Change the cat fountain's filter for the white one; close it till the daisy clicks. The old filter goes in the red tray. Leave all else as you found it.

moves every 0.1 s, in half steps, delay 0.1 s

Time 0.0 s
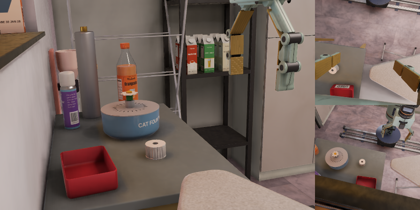C516 R551538429500600500526500403176e653396447

hold
B500497500
B500489500
B500477500
B500464500
B500454499
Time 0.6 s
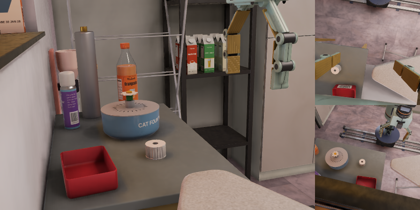C516 R549538437500600501526501403176e651396455

B499447499
B499441500
B500438500
B500436500
B500438499
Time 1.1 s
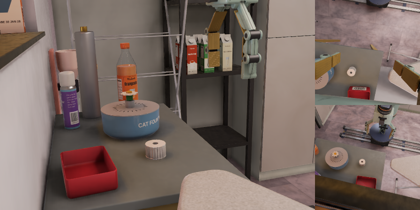C516 R541538468500600500525500403176e643396486

B500441499
B499448499
B500456500
B500465500
B500475500
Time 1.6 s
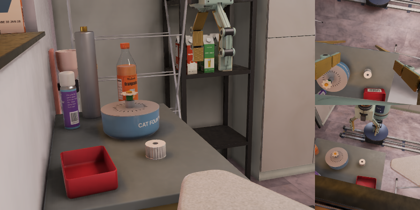C516 R535538493500600499525499403176e636396511

B500487500
hold
hold
hold
hold
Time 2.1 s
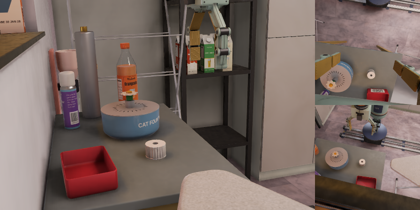C516 R534538496500600500525500403176e636396514

hold
hold
R484502509500494500460
R462502520500488500460
R434506534500486500460
R414506541500486500460
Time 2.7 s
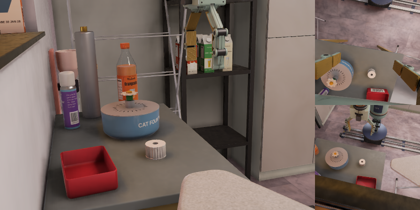C516 R529538499500600500531500405162e631400516

R402508546500486500460
R397510550500486500460
R399510551500486503460
R396510551501488504462
R397512550501488504500
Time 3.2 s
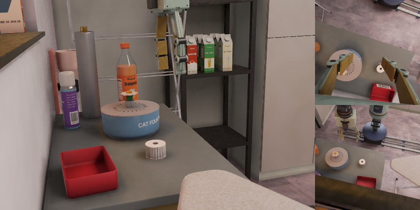C516 R504540512502600500543499410090e611419522

R396514548501486504500
R400518550500486506500
R406520545500486506500
R425522536501486504500
R449524524501488504500
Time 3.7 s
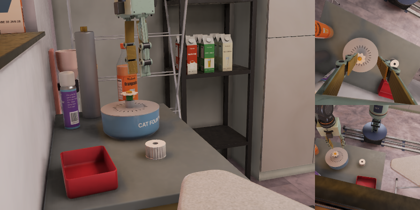C516 R479543524502600499554498416074e593447528

R477514510501492504500
hold
R497500500
hold
hold
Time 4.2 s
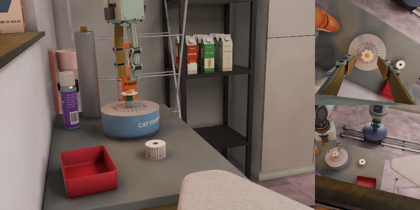C516 R474545526501600500558499418074e591451529

hold
hold
hold
R500500497
hold
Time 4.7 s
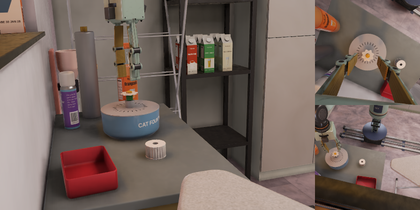C516 R474546526500600500558500418074e591450529

hold
hold
R500514500
R500532500
R500554500
R499562498
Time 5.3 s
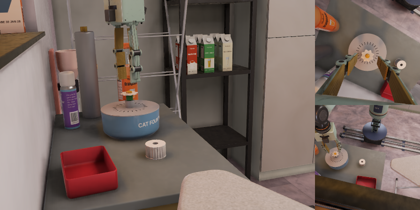C516 R474550526500600500558500418074e591452529

R499552498
R500536500
R501516502
R500506500
hold
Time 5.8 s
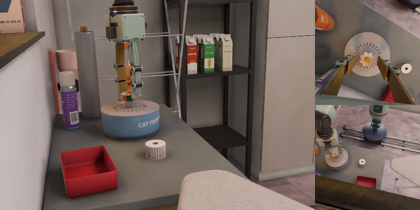C516 R474560526501600500558500418074e590454529

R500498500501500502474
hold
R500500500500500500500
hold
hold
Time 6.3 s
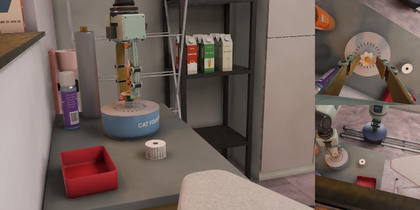C516 R474560526500600500558500418051e590454528

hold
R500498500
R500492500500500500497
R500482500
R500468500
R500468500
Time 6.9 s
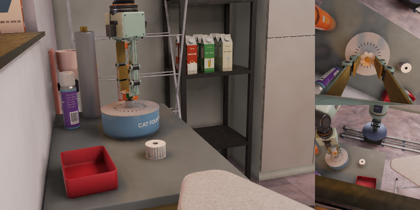C516 R474557526500600500558500418050e590452528

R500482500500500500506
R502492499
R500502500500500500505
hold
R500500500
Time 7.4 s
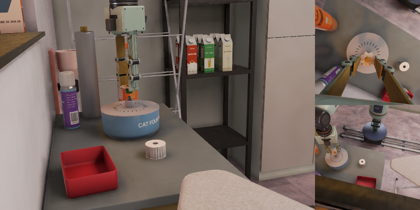C516 R474554526500600500558500418049e591452528

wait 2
R516494491
R534488481
R562486467
R582494454
R597506447
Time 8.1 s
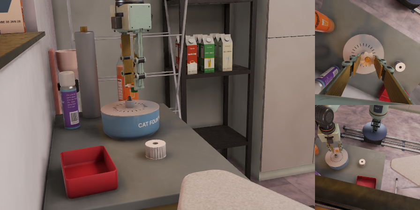C516 R483553521499600500558501418049e600435525

R599514446
R596532448
R587548453
R574570460
R560586466
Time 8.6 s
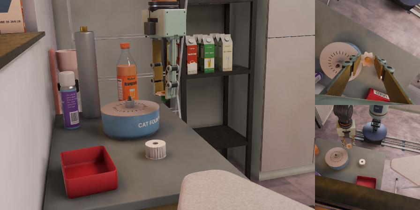C516 R507561507498600501558502418049e612419518

R541598477
R525600486
R512586495
R504562499
R503536500
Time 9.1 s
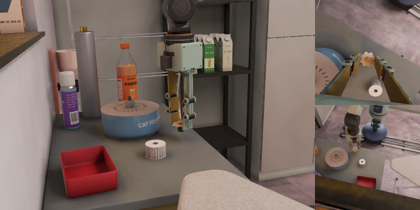C516 R515585503500600501558500418049e606427515

R500524500
R500512500
hold
hold
R500508500500500500520
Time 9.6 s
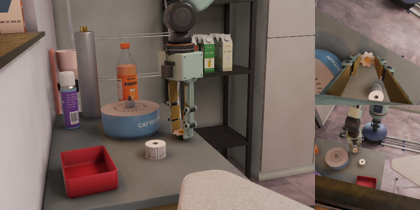C516 R515588503500600500558500418049e605428515

hold
hold
hold
hold
hold
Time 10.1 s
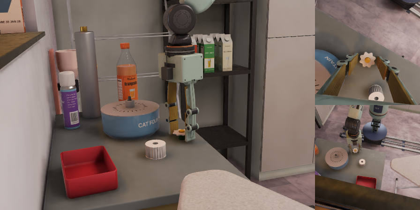C516 R516589503500600500558500418069e605429515

R500488500
R500470500
R496440501
R488416505
R475402514
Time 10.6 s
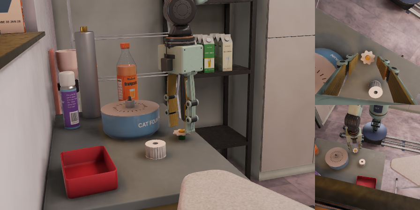C516 R514578503499600500558500418069e609423515

R459402523
R438416533499500498483
R422434544
R409456551
R401474554
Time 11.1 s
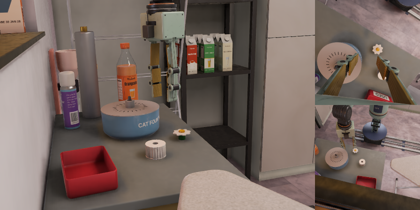C516 R498557512501600499558499418057e606427522

R400488556
R400498556
R413506547
R437516534
R465516520
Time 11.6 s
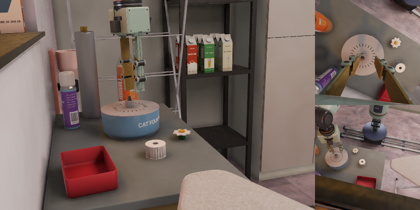C516 R476556525502600499558498418053e591451528

R484512509
hold
hold
hold
R499522498
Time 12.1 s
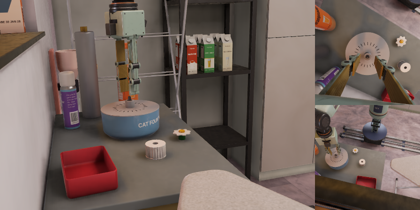C516 R474558526500600500558499418053e590453529

R497542500
R497556500
R500548500
R500528500
hold
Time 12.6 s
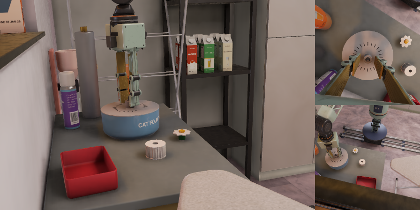C516 R473569526500600500558499418053e588457529

hold
R500498500501500502474
R500500500
R500498500500500500500
hold
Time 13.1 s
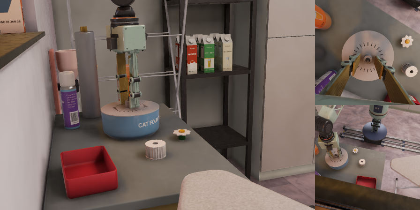C516 R474568526500600500558500418053e589456528

hold
hold
hold
hold
hold
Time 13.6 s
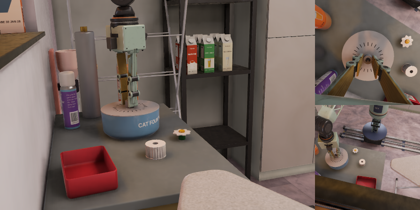C516 R474568526500600500558500418030e588456529

hold
R500498500
R500486500500500500496
R500468500
R500446500
R500436500
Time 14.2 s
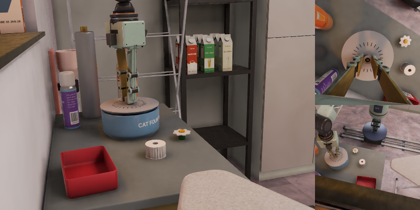C516 R473562526500600500558500418030e590454529

R500442500
R500458500
R500478500
hold
hold
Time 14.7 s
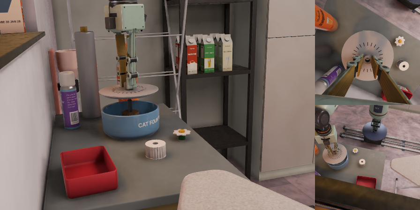C516 R473553526500600500558500418030e591452529

hold
hold
R511492485
R524488466
R544486441
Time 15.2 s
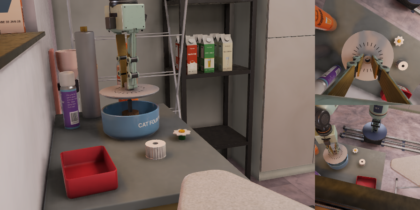C516 R476552523500600499558500418030e592448527

R558492420
R567496410
R567496407
R567502407
R567504407
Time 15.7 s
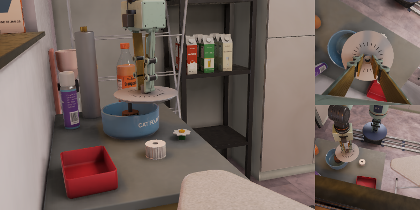C516 R492551500499600501558501418030e604430514

R567508407
R567512407
R567516410
R565522411
R564530409
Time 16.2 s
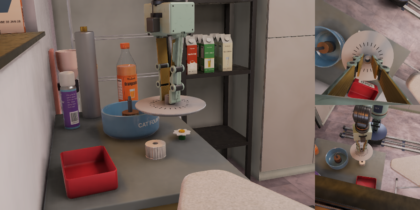C516 R510556476499600501557501418030e614420501

R563538411
R559550419
R555562426
R544580438
R533592455
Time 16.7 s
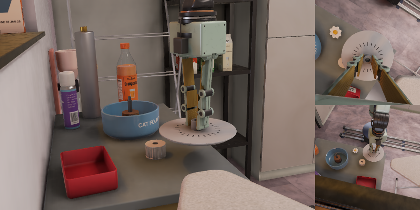C516 R525570455499600501558501418030e617421488

R519586476
R508570491
R502546499
R500530500
R501512502
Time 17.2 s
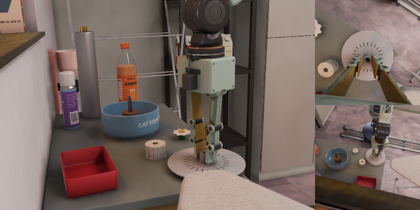C516 R527587452500600500558500418030e613428484

hold
hold
R500504500500500500519
hold
hold
hold
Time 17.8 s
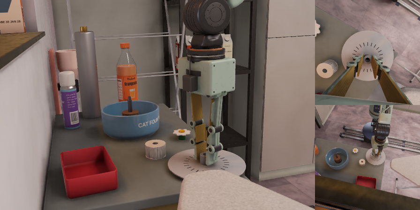C516 R527588452500600500558500418042e613428484

hold
hold
R500490500
R498470501
R494442508500504503500
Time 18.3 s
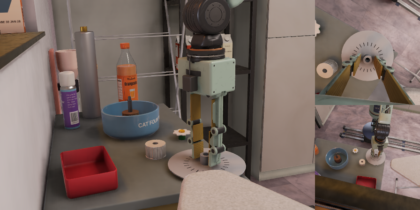C516 R527585452500600500558500418049e614427485

R485416519498508507500
R472406538495512510500
R459416560495516510500
R445438574495516510529
R438452584496514511500
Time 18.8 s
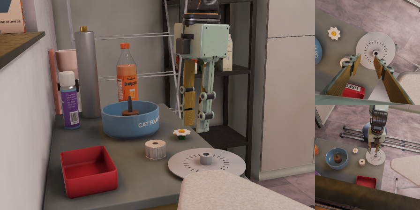C516 R519564463492600497548501412050e620415495

R435462589496514511500
R433472593496516511500
R431478595498516513500
R431484595498514513500
R431488595498514513500
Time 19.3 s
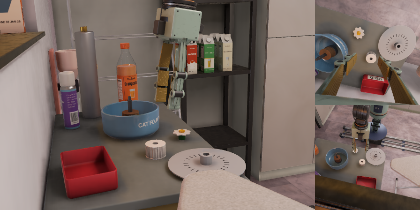C516 R501557487482598495536502407078e617415510

R431492595496516514500
R431496595496516514500
R431498597499516514500
R431500595499514514500
R435502589496514514500
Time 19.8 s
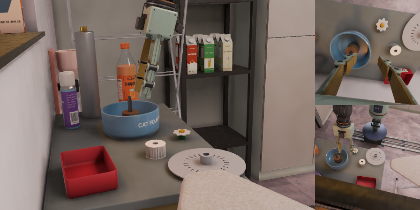C516 R483556512472596494523501403078e611420524

R444506578496516514500
R456514559498516515500
R475512532501512513500
hold
R498502501
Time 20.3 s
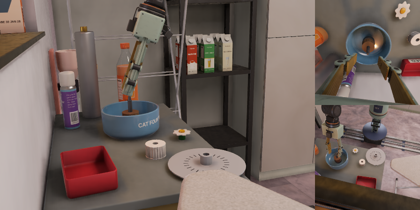C516 R473558526464593495512499401078e608423531

hold
hold
R502520499
R502542499
R500570500
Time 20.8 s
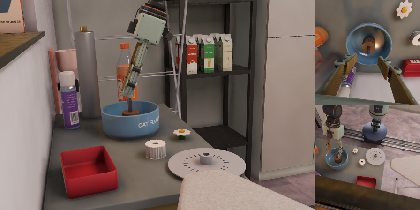C516 R473561526463593496512500401078e607424531

R500580500
R500570500
R502548499
R502522499
R500506500
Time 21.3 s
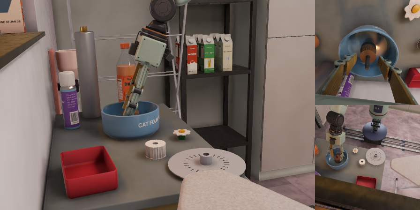C516 R473576526463593496512500401078e602431530

hold
R501500502500500500475
hold
R500500500
hold
hold
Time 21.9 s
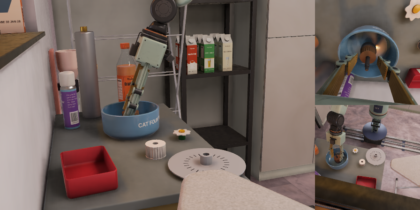C516 R473576526463593496512500401059e602431530

hold
R500498500
R500486500500500500496
R500468500
R500442500
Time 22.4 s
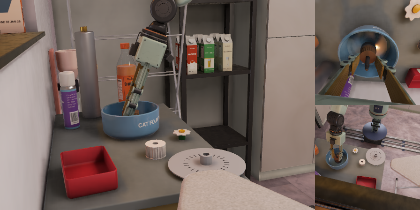C516 R473575526462593496512500401056e603429530

R500424500499500498500
R500414500
R500416500
R500434500
R500456500
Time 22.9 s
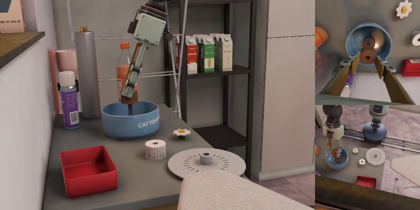C516 R474555526463593495512500401056e610421531

R498480501
R500494500
hold
hold
R495492483
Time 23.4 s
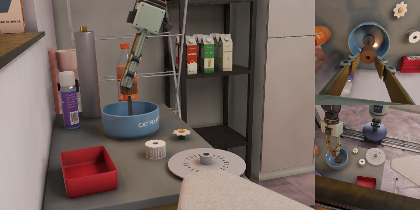C516 R473551526463593495512500401056e611420531

R491488463
R485490434
R478496411
R472500395
R472500392
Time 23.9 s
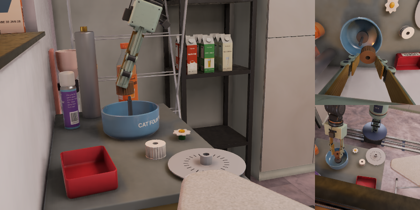C516 R470549510464593496512500401056e608424521

R473502390500500503500
R473506390
R472508392
R472512392
R472518392
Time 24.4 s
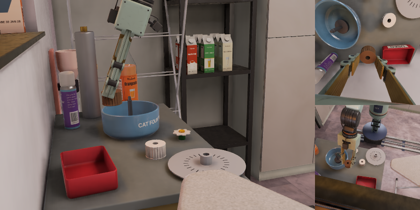C516 R463550482464593497511501401056e602435505

R472522392
R474530395
R474538398
R475552405
R476566415
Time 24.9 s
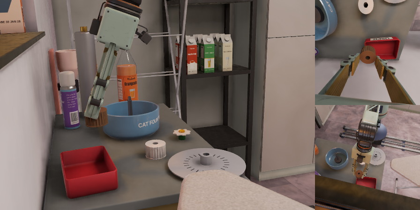C516 R456557454464593497512501401056e596455489

R482584436
R489592457
R494586478
R498570494
R500546503
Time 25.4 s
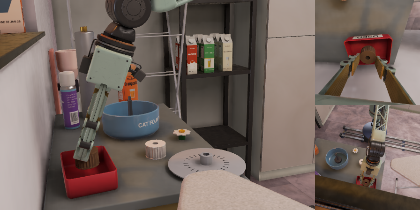C516 R453579441463593496512501401056e592471482

R500528503
R500512503
hold
hold
R501506502500500500515
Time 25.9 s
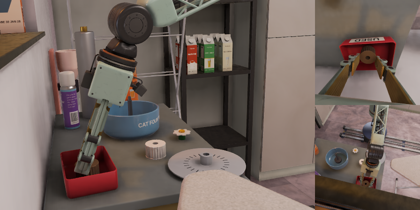C516 R452584441463593496512500401056e591472482

hold
hold
hold
hold
hold
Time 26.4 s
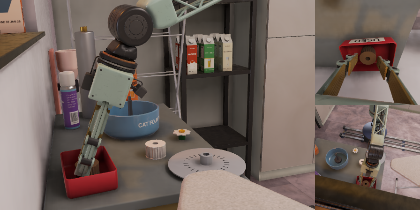C516 R453584442463593496512500401071e591472482

R500490500
R500472500
R505458503499500496500
R515458511501500489500
R532472525501502483500
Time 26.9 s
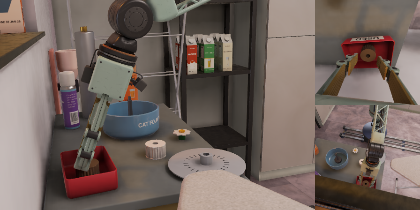C516 R453578442464593496512500401071e592469483

R557486541503502482500
R577492558503502482508
R588496564501502480500
R592500566502502477500
R592502566502502477500
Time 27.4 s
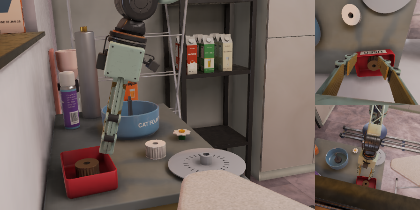C516 R470575455477597497510499401079e597451490

R590502567504502478500
R588504564503502476500
R575508552503500476500
R557510541503500476500
R534508524504502480500
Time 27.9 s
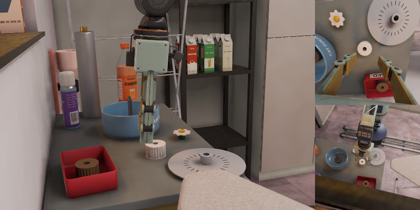C516 R492576471493600499509499400079e601440498

R514508509
R503504500502500493500
hold
R500502500
R500510500
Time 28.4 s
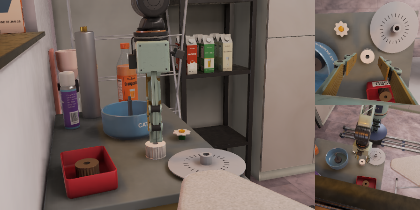C516 R495577472500600500508500400079e599443498

R499532498
R499550498
R502552499
R500536500
R500518500
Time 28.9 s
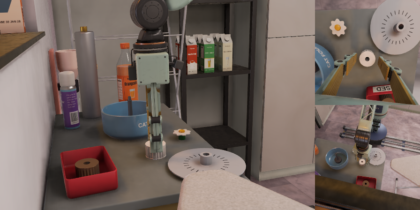C516 R495586472501600500508500400079e596449497

hold
hold
R500500500500500500474
hold
hold
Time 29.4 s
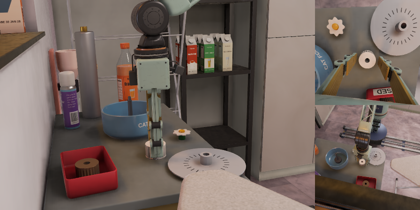C516 R495588472500600500508500400079e596449497

hold
hold
hold
R500490500
R500470500500500500496
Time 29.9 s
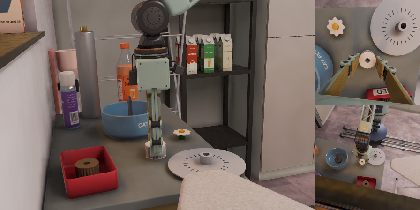C516 R495588472500600500508500400056e597448497

R498442504
R495416512
R490404525
R484402543
R476412561
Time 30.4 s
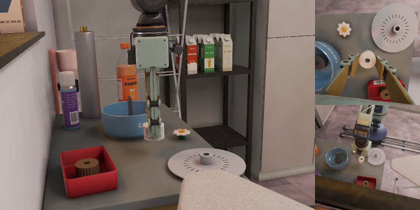C516 R493569476499600500509500400056e601439501

R469428577
R464446590
R462462600
R459476602
R459484605
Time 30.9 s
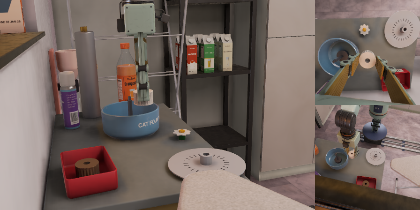C516 R485553498501600499509499400056e597441515

R459492605
R460500604
R464508587
R475516562
R485514537
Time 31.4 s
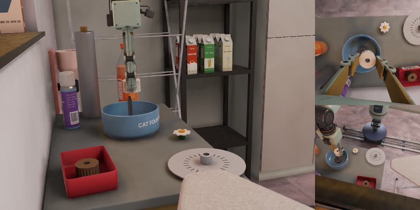C516 R475552523501600499508499400056e591451528

hold
hold
hold
hold
R500512500
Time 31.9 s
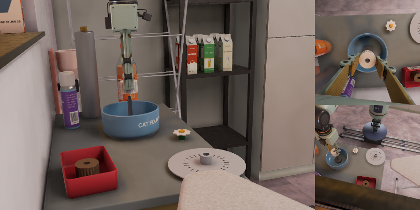C516 R474553526500600500508500400056e591452528

R499522498
R497528500
R500528500
R500538500
R500552500
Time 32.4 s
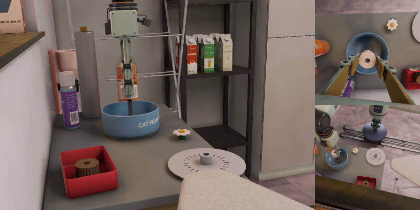C516 R474559526500600500508500400056e589454528

R500564500
R500568500
R500564500500500503500
R500554500
R500536500
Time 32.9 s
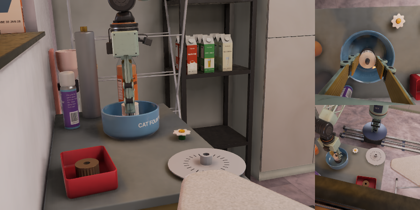C516 R474575526500600500508500400056e587460528

R500526500
hold
R500504500
hold
hold
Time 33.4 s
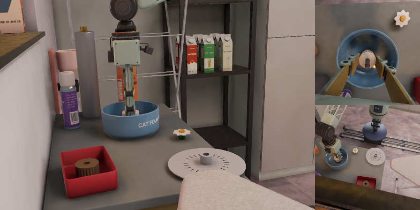C516 R474579526500600500508500400056e587460528

R500504500500500500519
hold
hold
hold
hold
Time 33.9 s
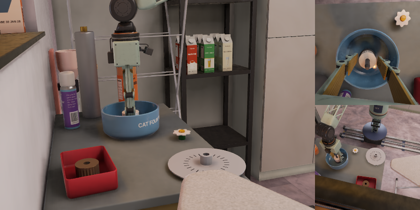C516 R474580526500600500508500400076e587461528

hold
R500490500
R500472500
R500444500
R500418500
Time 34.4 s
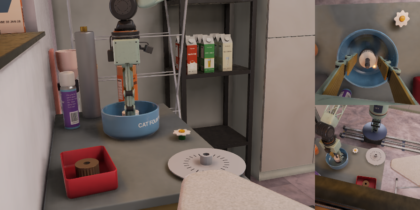C516 R474576526500600500508500400075e588458528

R505408493500498500500
R512414484500492500500
R527440464500486497500
R544464441500484497500
R555486420502486499477
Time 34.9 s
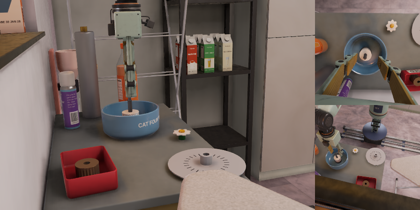C516 R478556521500600500515500401076e594444525

R564494412502486499500
R564500409499486498500
R565502411499486498500
R565502411499486498500
R566506408500486497500
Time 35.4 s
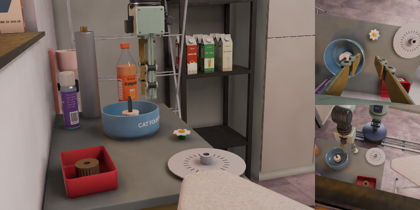C516 R494556498499600500528501404053e606428512

R565508411499486496500
R564512412499486496500
R564516412499486498500
R564520409499484498500
R562526413499484498500
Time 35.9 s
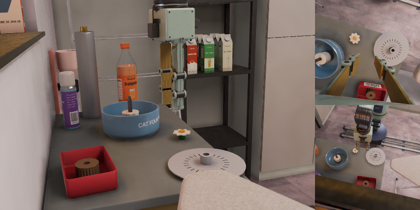C516 R511559474499600501540501408053e615420499

R561536415497486497500
R556550422497486497500
R548562434499486498500
R533566453499486498500
R517558474497486497500
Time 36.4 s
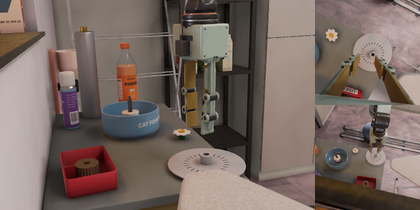C516 R526571454499600501552501415053e618421486

R505536493497490497500
R500514500497494500500
hold
hold
hold
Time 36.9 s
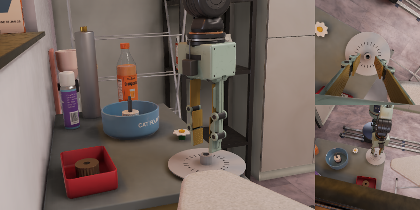C516 R527578452500600500558500418053e616423486

R500520500
R502538499
R500548500
R500540500
R500522500
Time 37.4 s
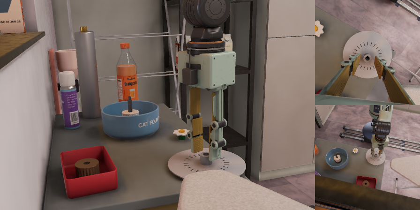C516 R527585452500600500558500418053e613428485

hold
hold
R500498500500500500475
hold
hold
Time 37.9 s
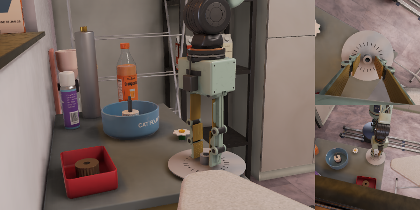C516 R527587452500600500558500418047e613428485

hold
hold
hold
R500498500500500500496
R500482500
R498462501
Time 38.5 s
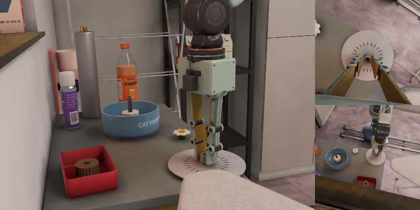C516 R527587452500600500558500418030e614427485

R495432510
R486414520
R475408535
R461416550
R453430565
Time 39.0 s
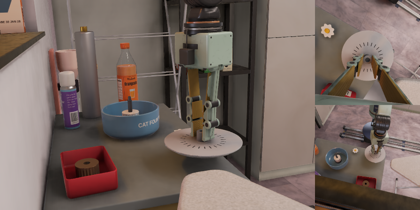C516 R523568457499600500558500418030e618419491

R445442574
R442456580
R441464584
R438474587
R438480587
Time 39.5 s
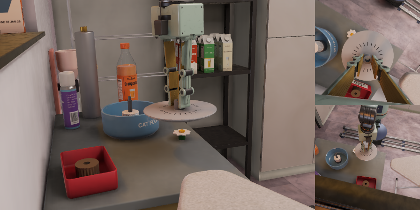C516 R509554477501600499558499419030e612422504

R436486588
R436486588
R436492588
R436494588
R436498588
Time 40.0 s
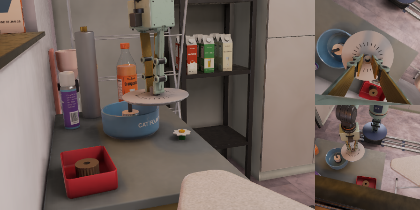C516 R492551500501600499558499418030e602432516

R438500587
R438502587
R442506580
R455510561
R470514539
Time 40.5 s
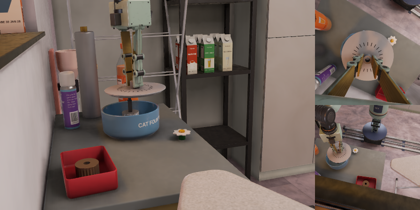C516 R477551522501600499558498418030e592450528

R486508517
hold
R500498500
R500498500
R500502500
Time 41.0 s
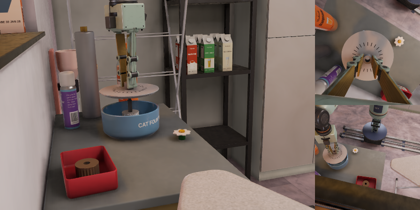C516 R474552526500600500558500418030e591451529

R499508498
R499516498
R499524498
R500524500
R500532500
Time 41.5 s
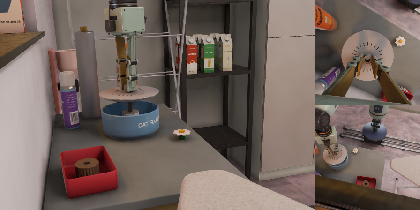C516 R474556526500600500558500418030e590453529

R500540500
R500546500
R500542500
R500532500
R500522500
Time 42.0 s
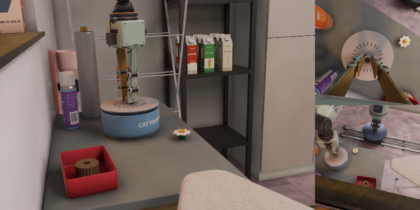C516 R473567526500600500558500418030e588457529

hold
hold
hold
R500506500500500500519
hold
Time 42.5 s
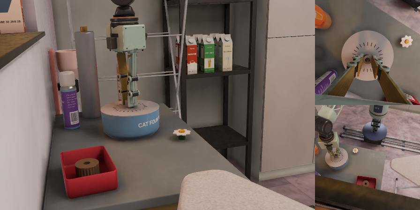C516 R474568526500600500558500418030e588457529

hold
hold
hold
hold
R500490500
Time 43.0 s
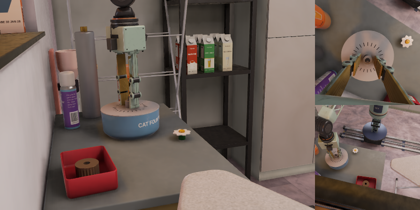C516 R474569526500600500558500418049e588457529

R500472500
R503452497
R509440495
R528446486
R553460472
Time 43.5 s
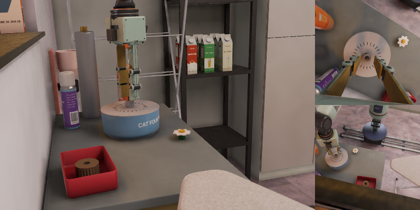C516 R475559525500600500558500418049e592449528

R575480458502500499524
R588496449
R594510450
R594518450
R590530451
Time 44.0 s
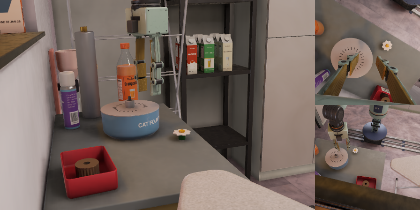C516 R496557513499600500558501418073e607425521

R582546454
R571562462
R553578472
R532580482
R516562491
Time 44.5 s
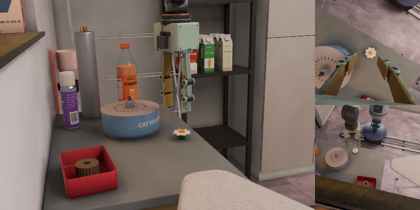C516 R514572504499600501558501418073e611421515

R504536499
R500514500
hold
R500500500
hold
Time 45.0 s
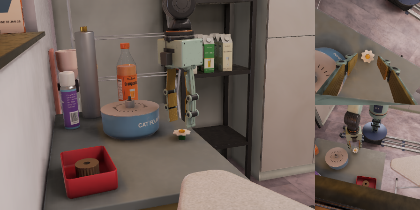C516 R515579503500600500558500418073e609423515

hold
R501518502
R501538502
R500548500
R500540500
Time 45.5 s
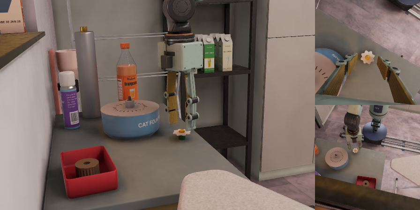C516 R515584503501600500558500418073e606427515

R500520500
R500508500
hold
R500500500498500501472
hold
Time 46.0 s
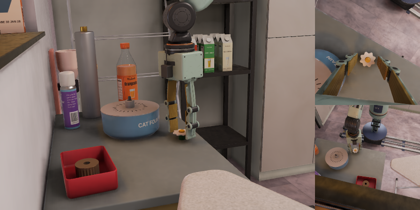C516 R515588503500600500558500418073e605428515

hold
hold
hold
hold
hold
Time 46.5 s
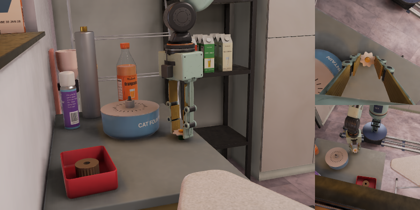C516 R515588503500600500558500418049e605428515

R500500500500500500494
R500496500
R500480500
R498456501
R493424504
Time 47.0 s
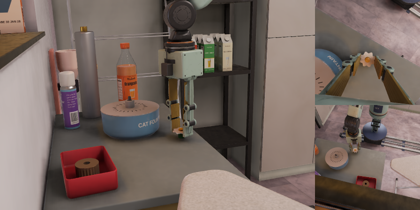C516 R515584503500600500558500418049e607426515

R484402509
R469396516
R453402525
R434418537
R418436546
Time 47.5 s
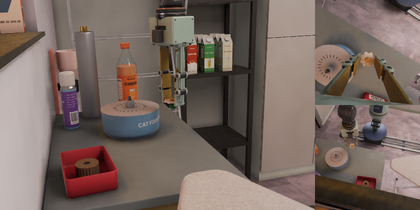C516 R506558508500600500558500418049e610421519

R404458552
R399474554
R397488555
R401502554
R423512543
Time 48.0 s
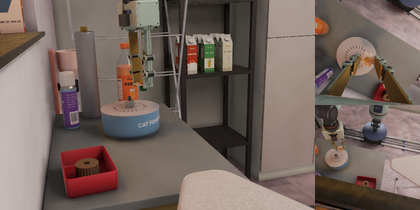C516 R481551522502600499558498418049e595443527

R448518529
R472512514
hold
R498502501
hold
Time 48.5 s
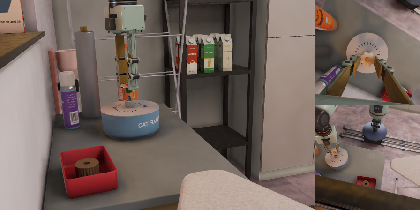C516 R474553526500600500558500418049e591452529

R500504500
R500512500
R500522500
R500528500
R500528500
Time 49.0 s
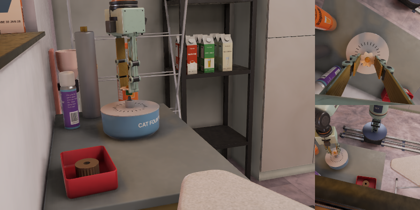C516 R474557526500600500558500418049e590453529

R498526501
R498526501
R500528500
R500538500
R500540500
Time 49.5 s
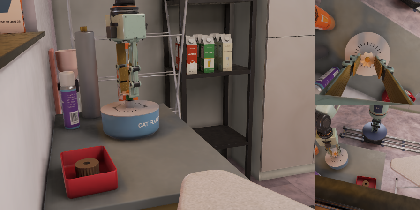C516 R474560526499600499558500418049e590453529

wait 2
R500518500
R500500500
R500498500
hold
R500498500
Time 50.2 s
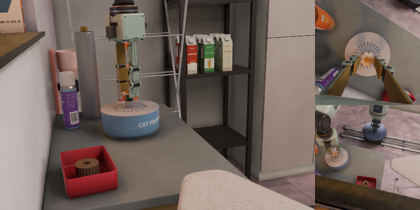C516 R474560526500600500558500418049e590453529

hold
hold
hold
R500490500
R500478500
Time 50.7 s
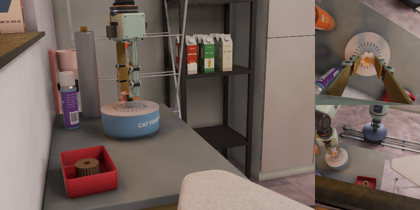C516 R474559526500600500558500418049e590453529

R500472500
R500474500
R500486500
hold
hold
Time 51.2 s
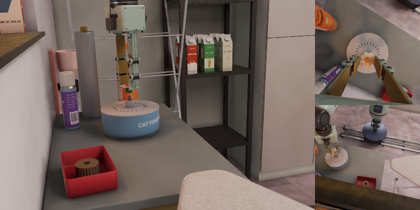C516 R474554526500600500558500418049e591451529

hold
hold
R500508500
R500518500
R499524498
R500522500
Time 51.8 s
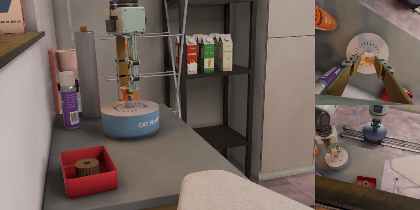C516 R474557526500600500558500418049e590453529

R500520500
R500522500
R500522500
R500528500
R498536501
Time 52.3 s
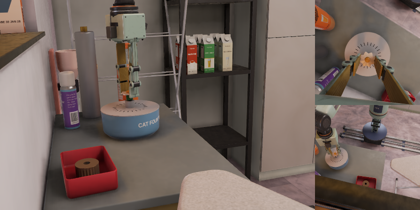C516 R474560526500600499558500418049e590453529

R498544501
R500546500
hold
hold
R498520501
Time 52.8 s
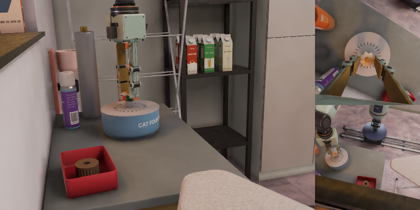C516 R474560526500600499558500418049e590454529

R498502501
R500496500
R500496500
hold
hold
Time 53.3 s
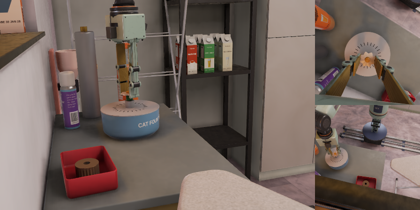C516 R474560526500600499558499418049e590453529

R500496500501500502527
hold
hold
hold
hold
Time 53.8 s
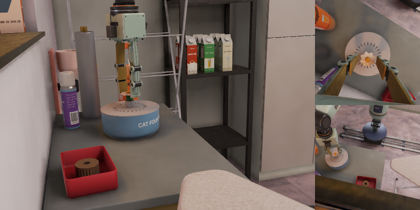C516 R474559526499600500558500418076e590453529

hold
R500490500
R500472500
R503444500
R509418498
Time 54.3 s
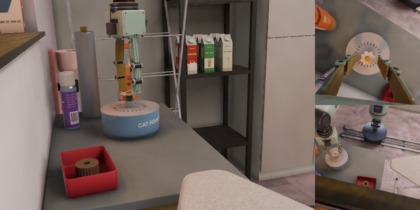C516 R474554526499600500558500418076e591450529

R524404495
R545408490
R555426489500500497500
R549452489
R533476492
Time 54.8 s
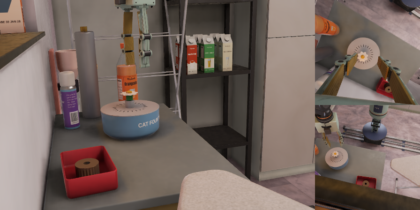C516 R484533524499600500558501418076e602432528

hold
hold
hold
hold
hold
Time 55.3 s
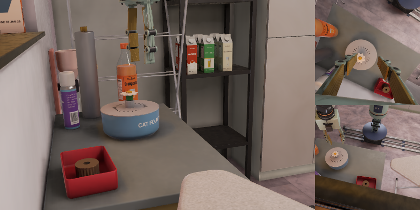C516 R486532523500600500558500418076e603430527

R500500500
hold
hold
hold
hold
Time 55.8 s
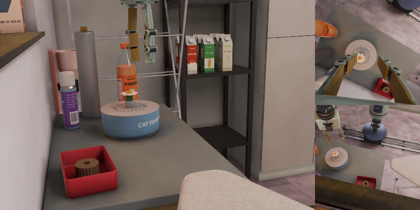C516 R486532523500600500558500418076e603430527

hold
hold
hold
hold
hold
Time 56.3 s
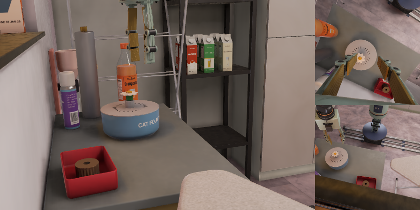C516 R486532523500600500558500418076e603430527

done
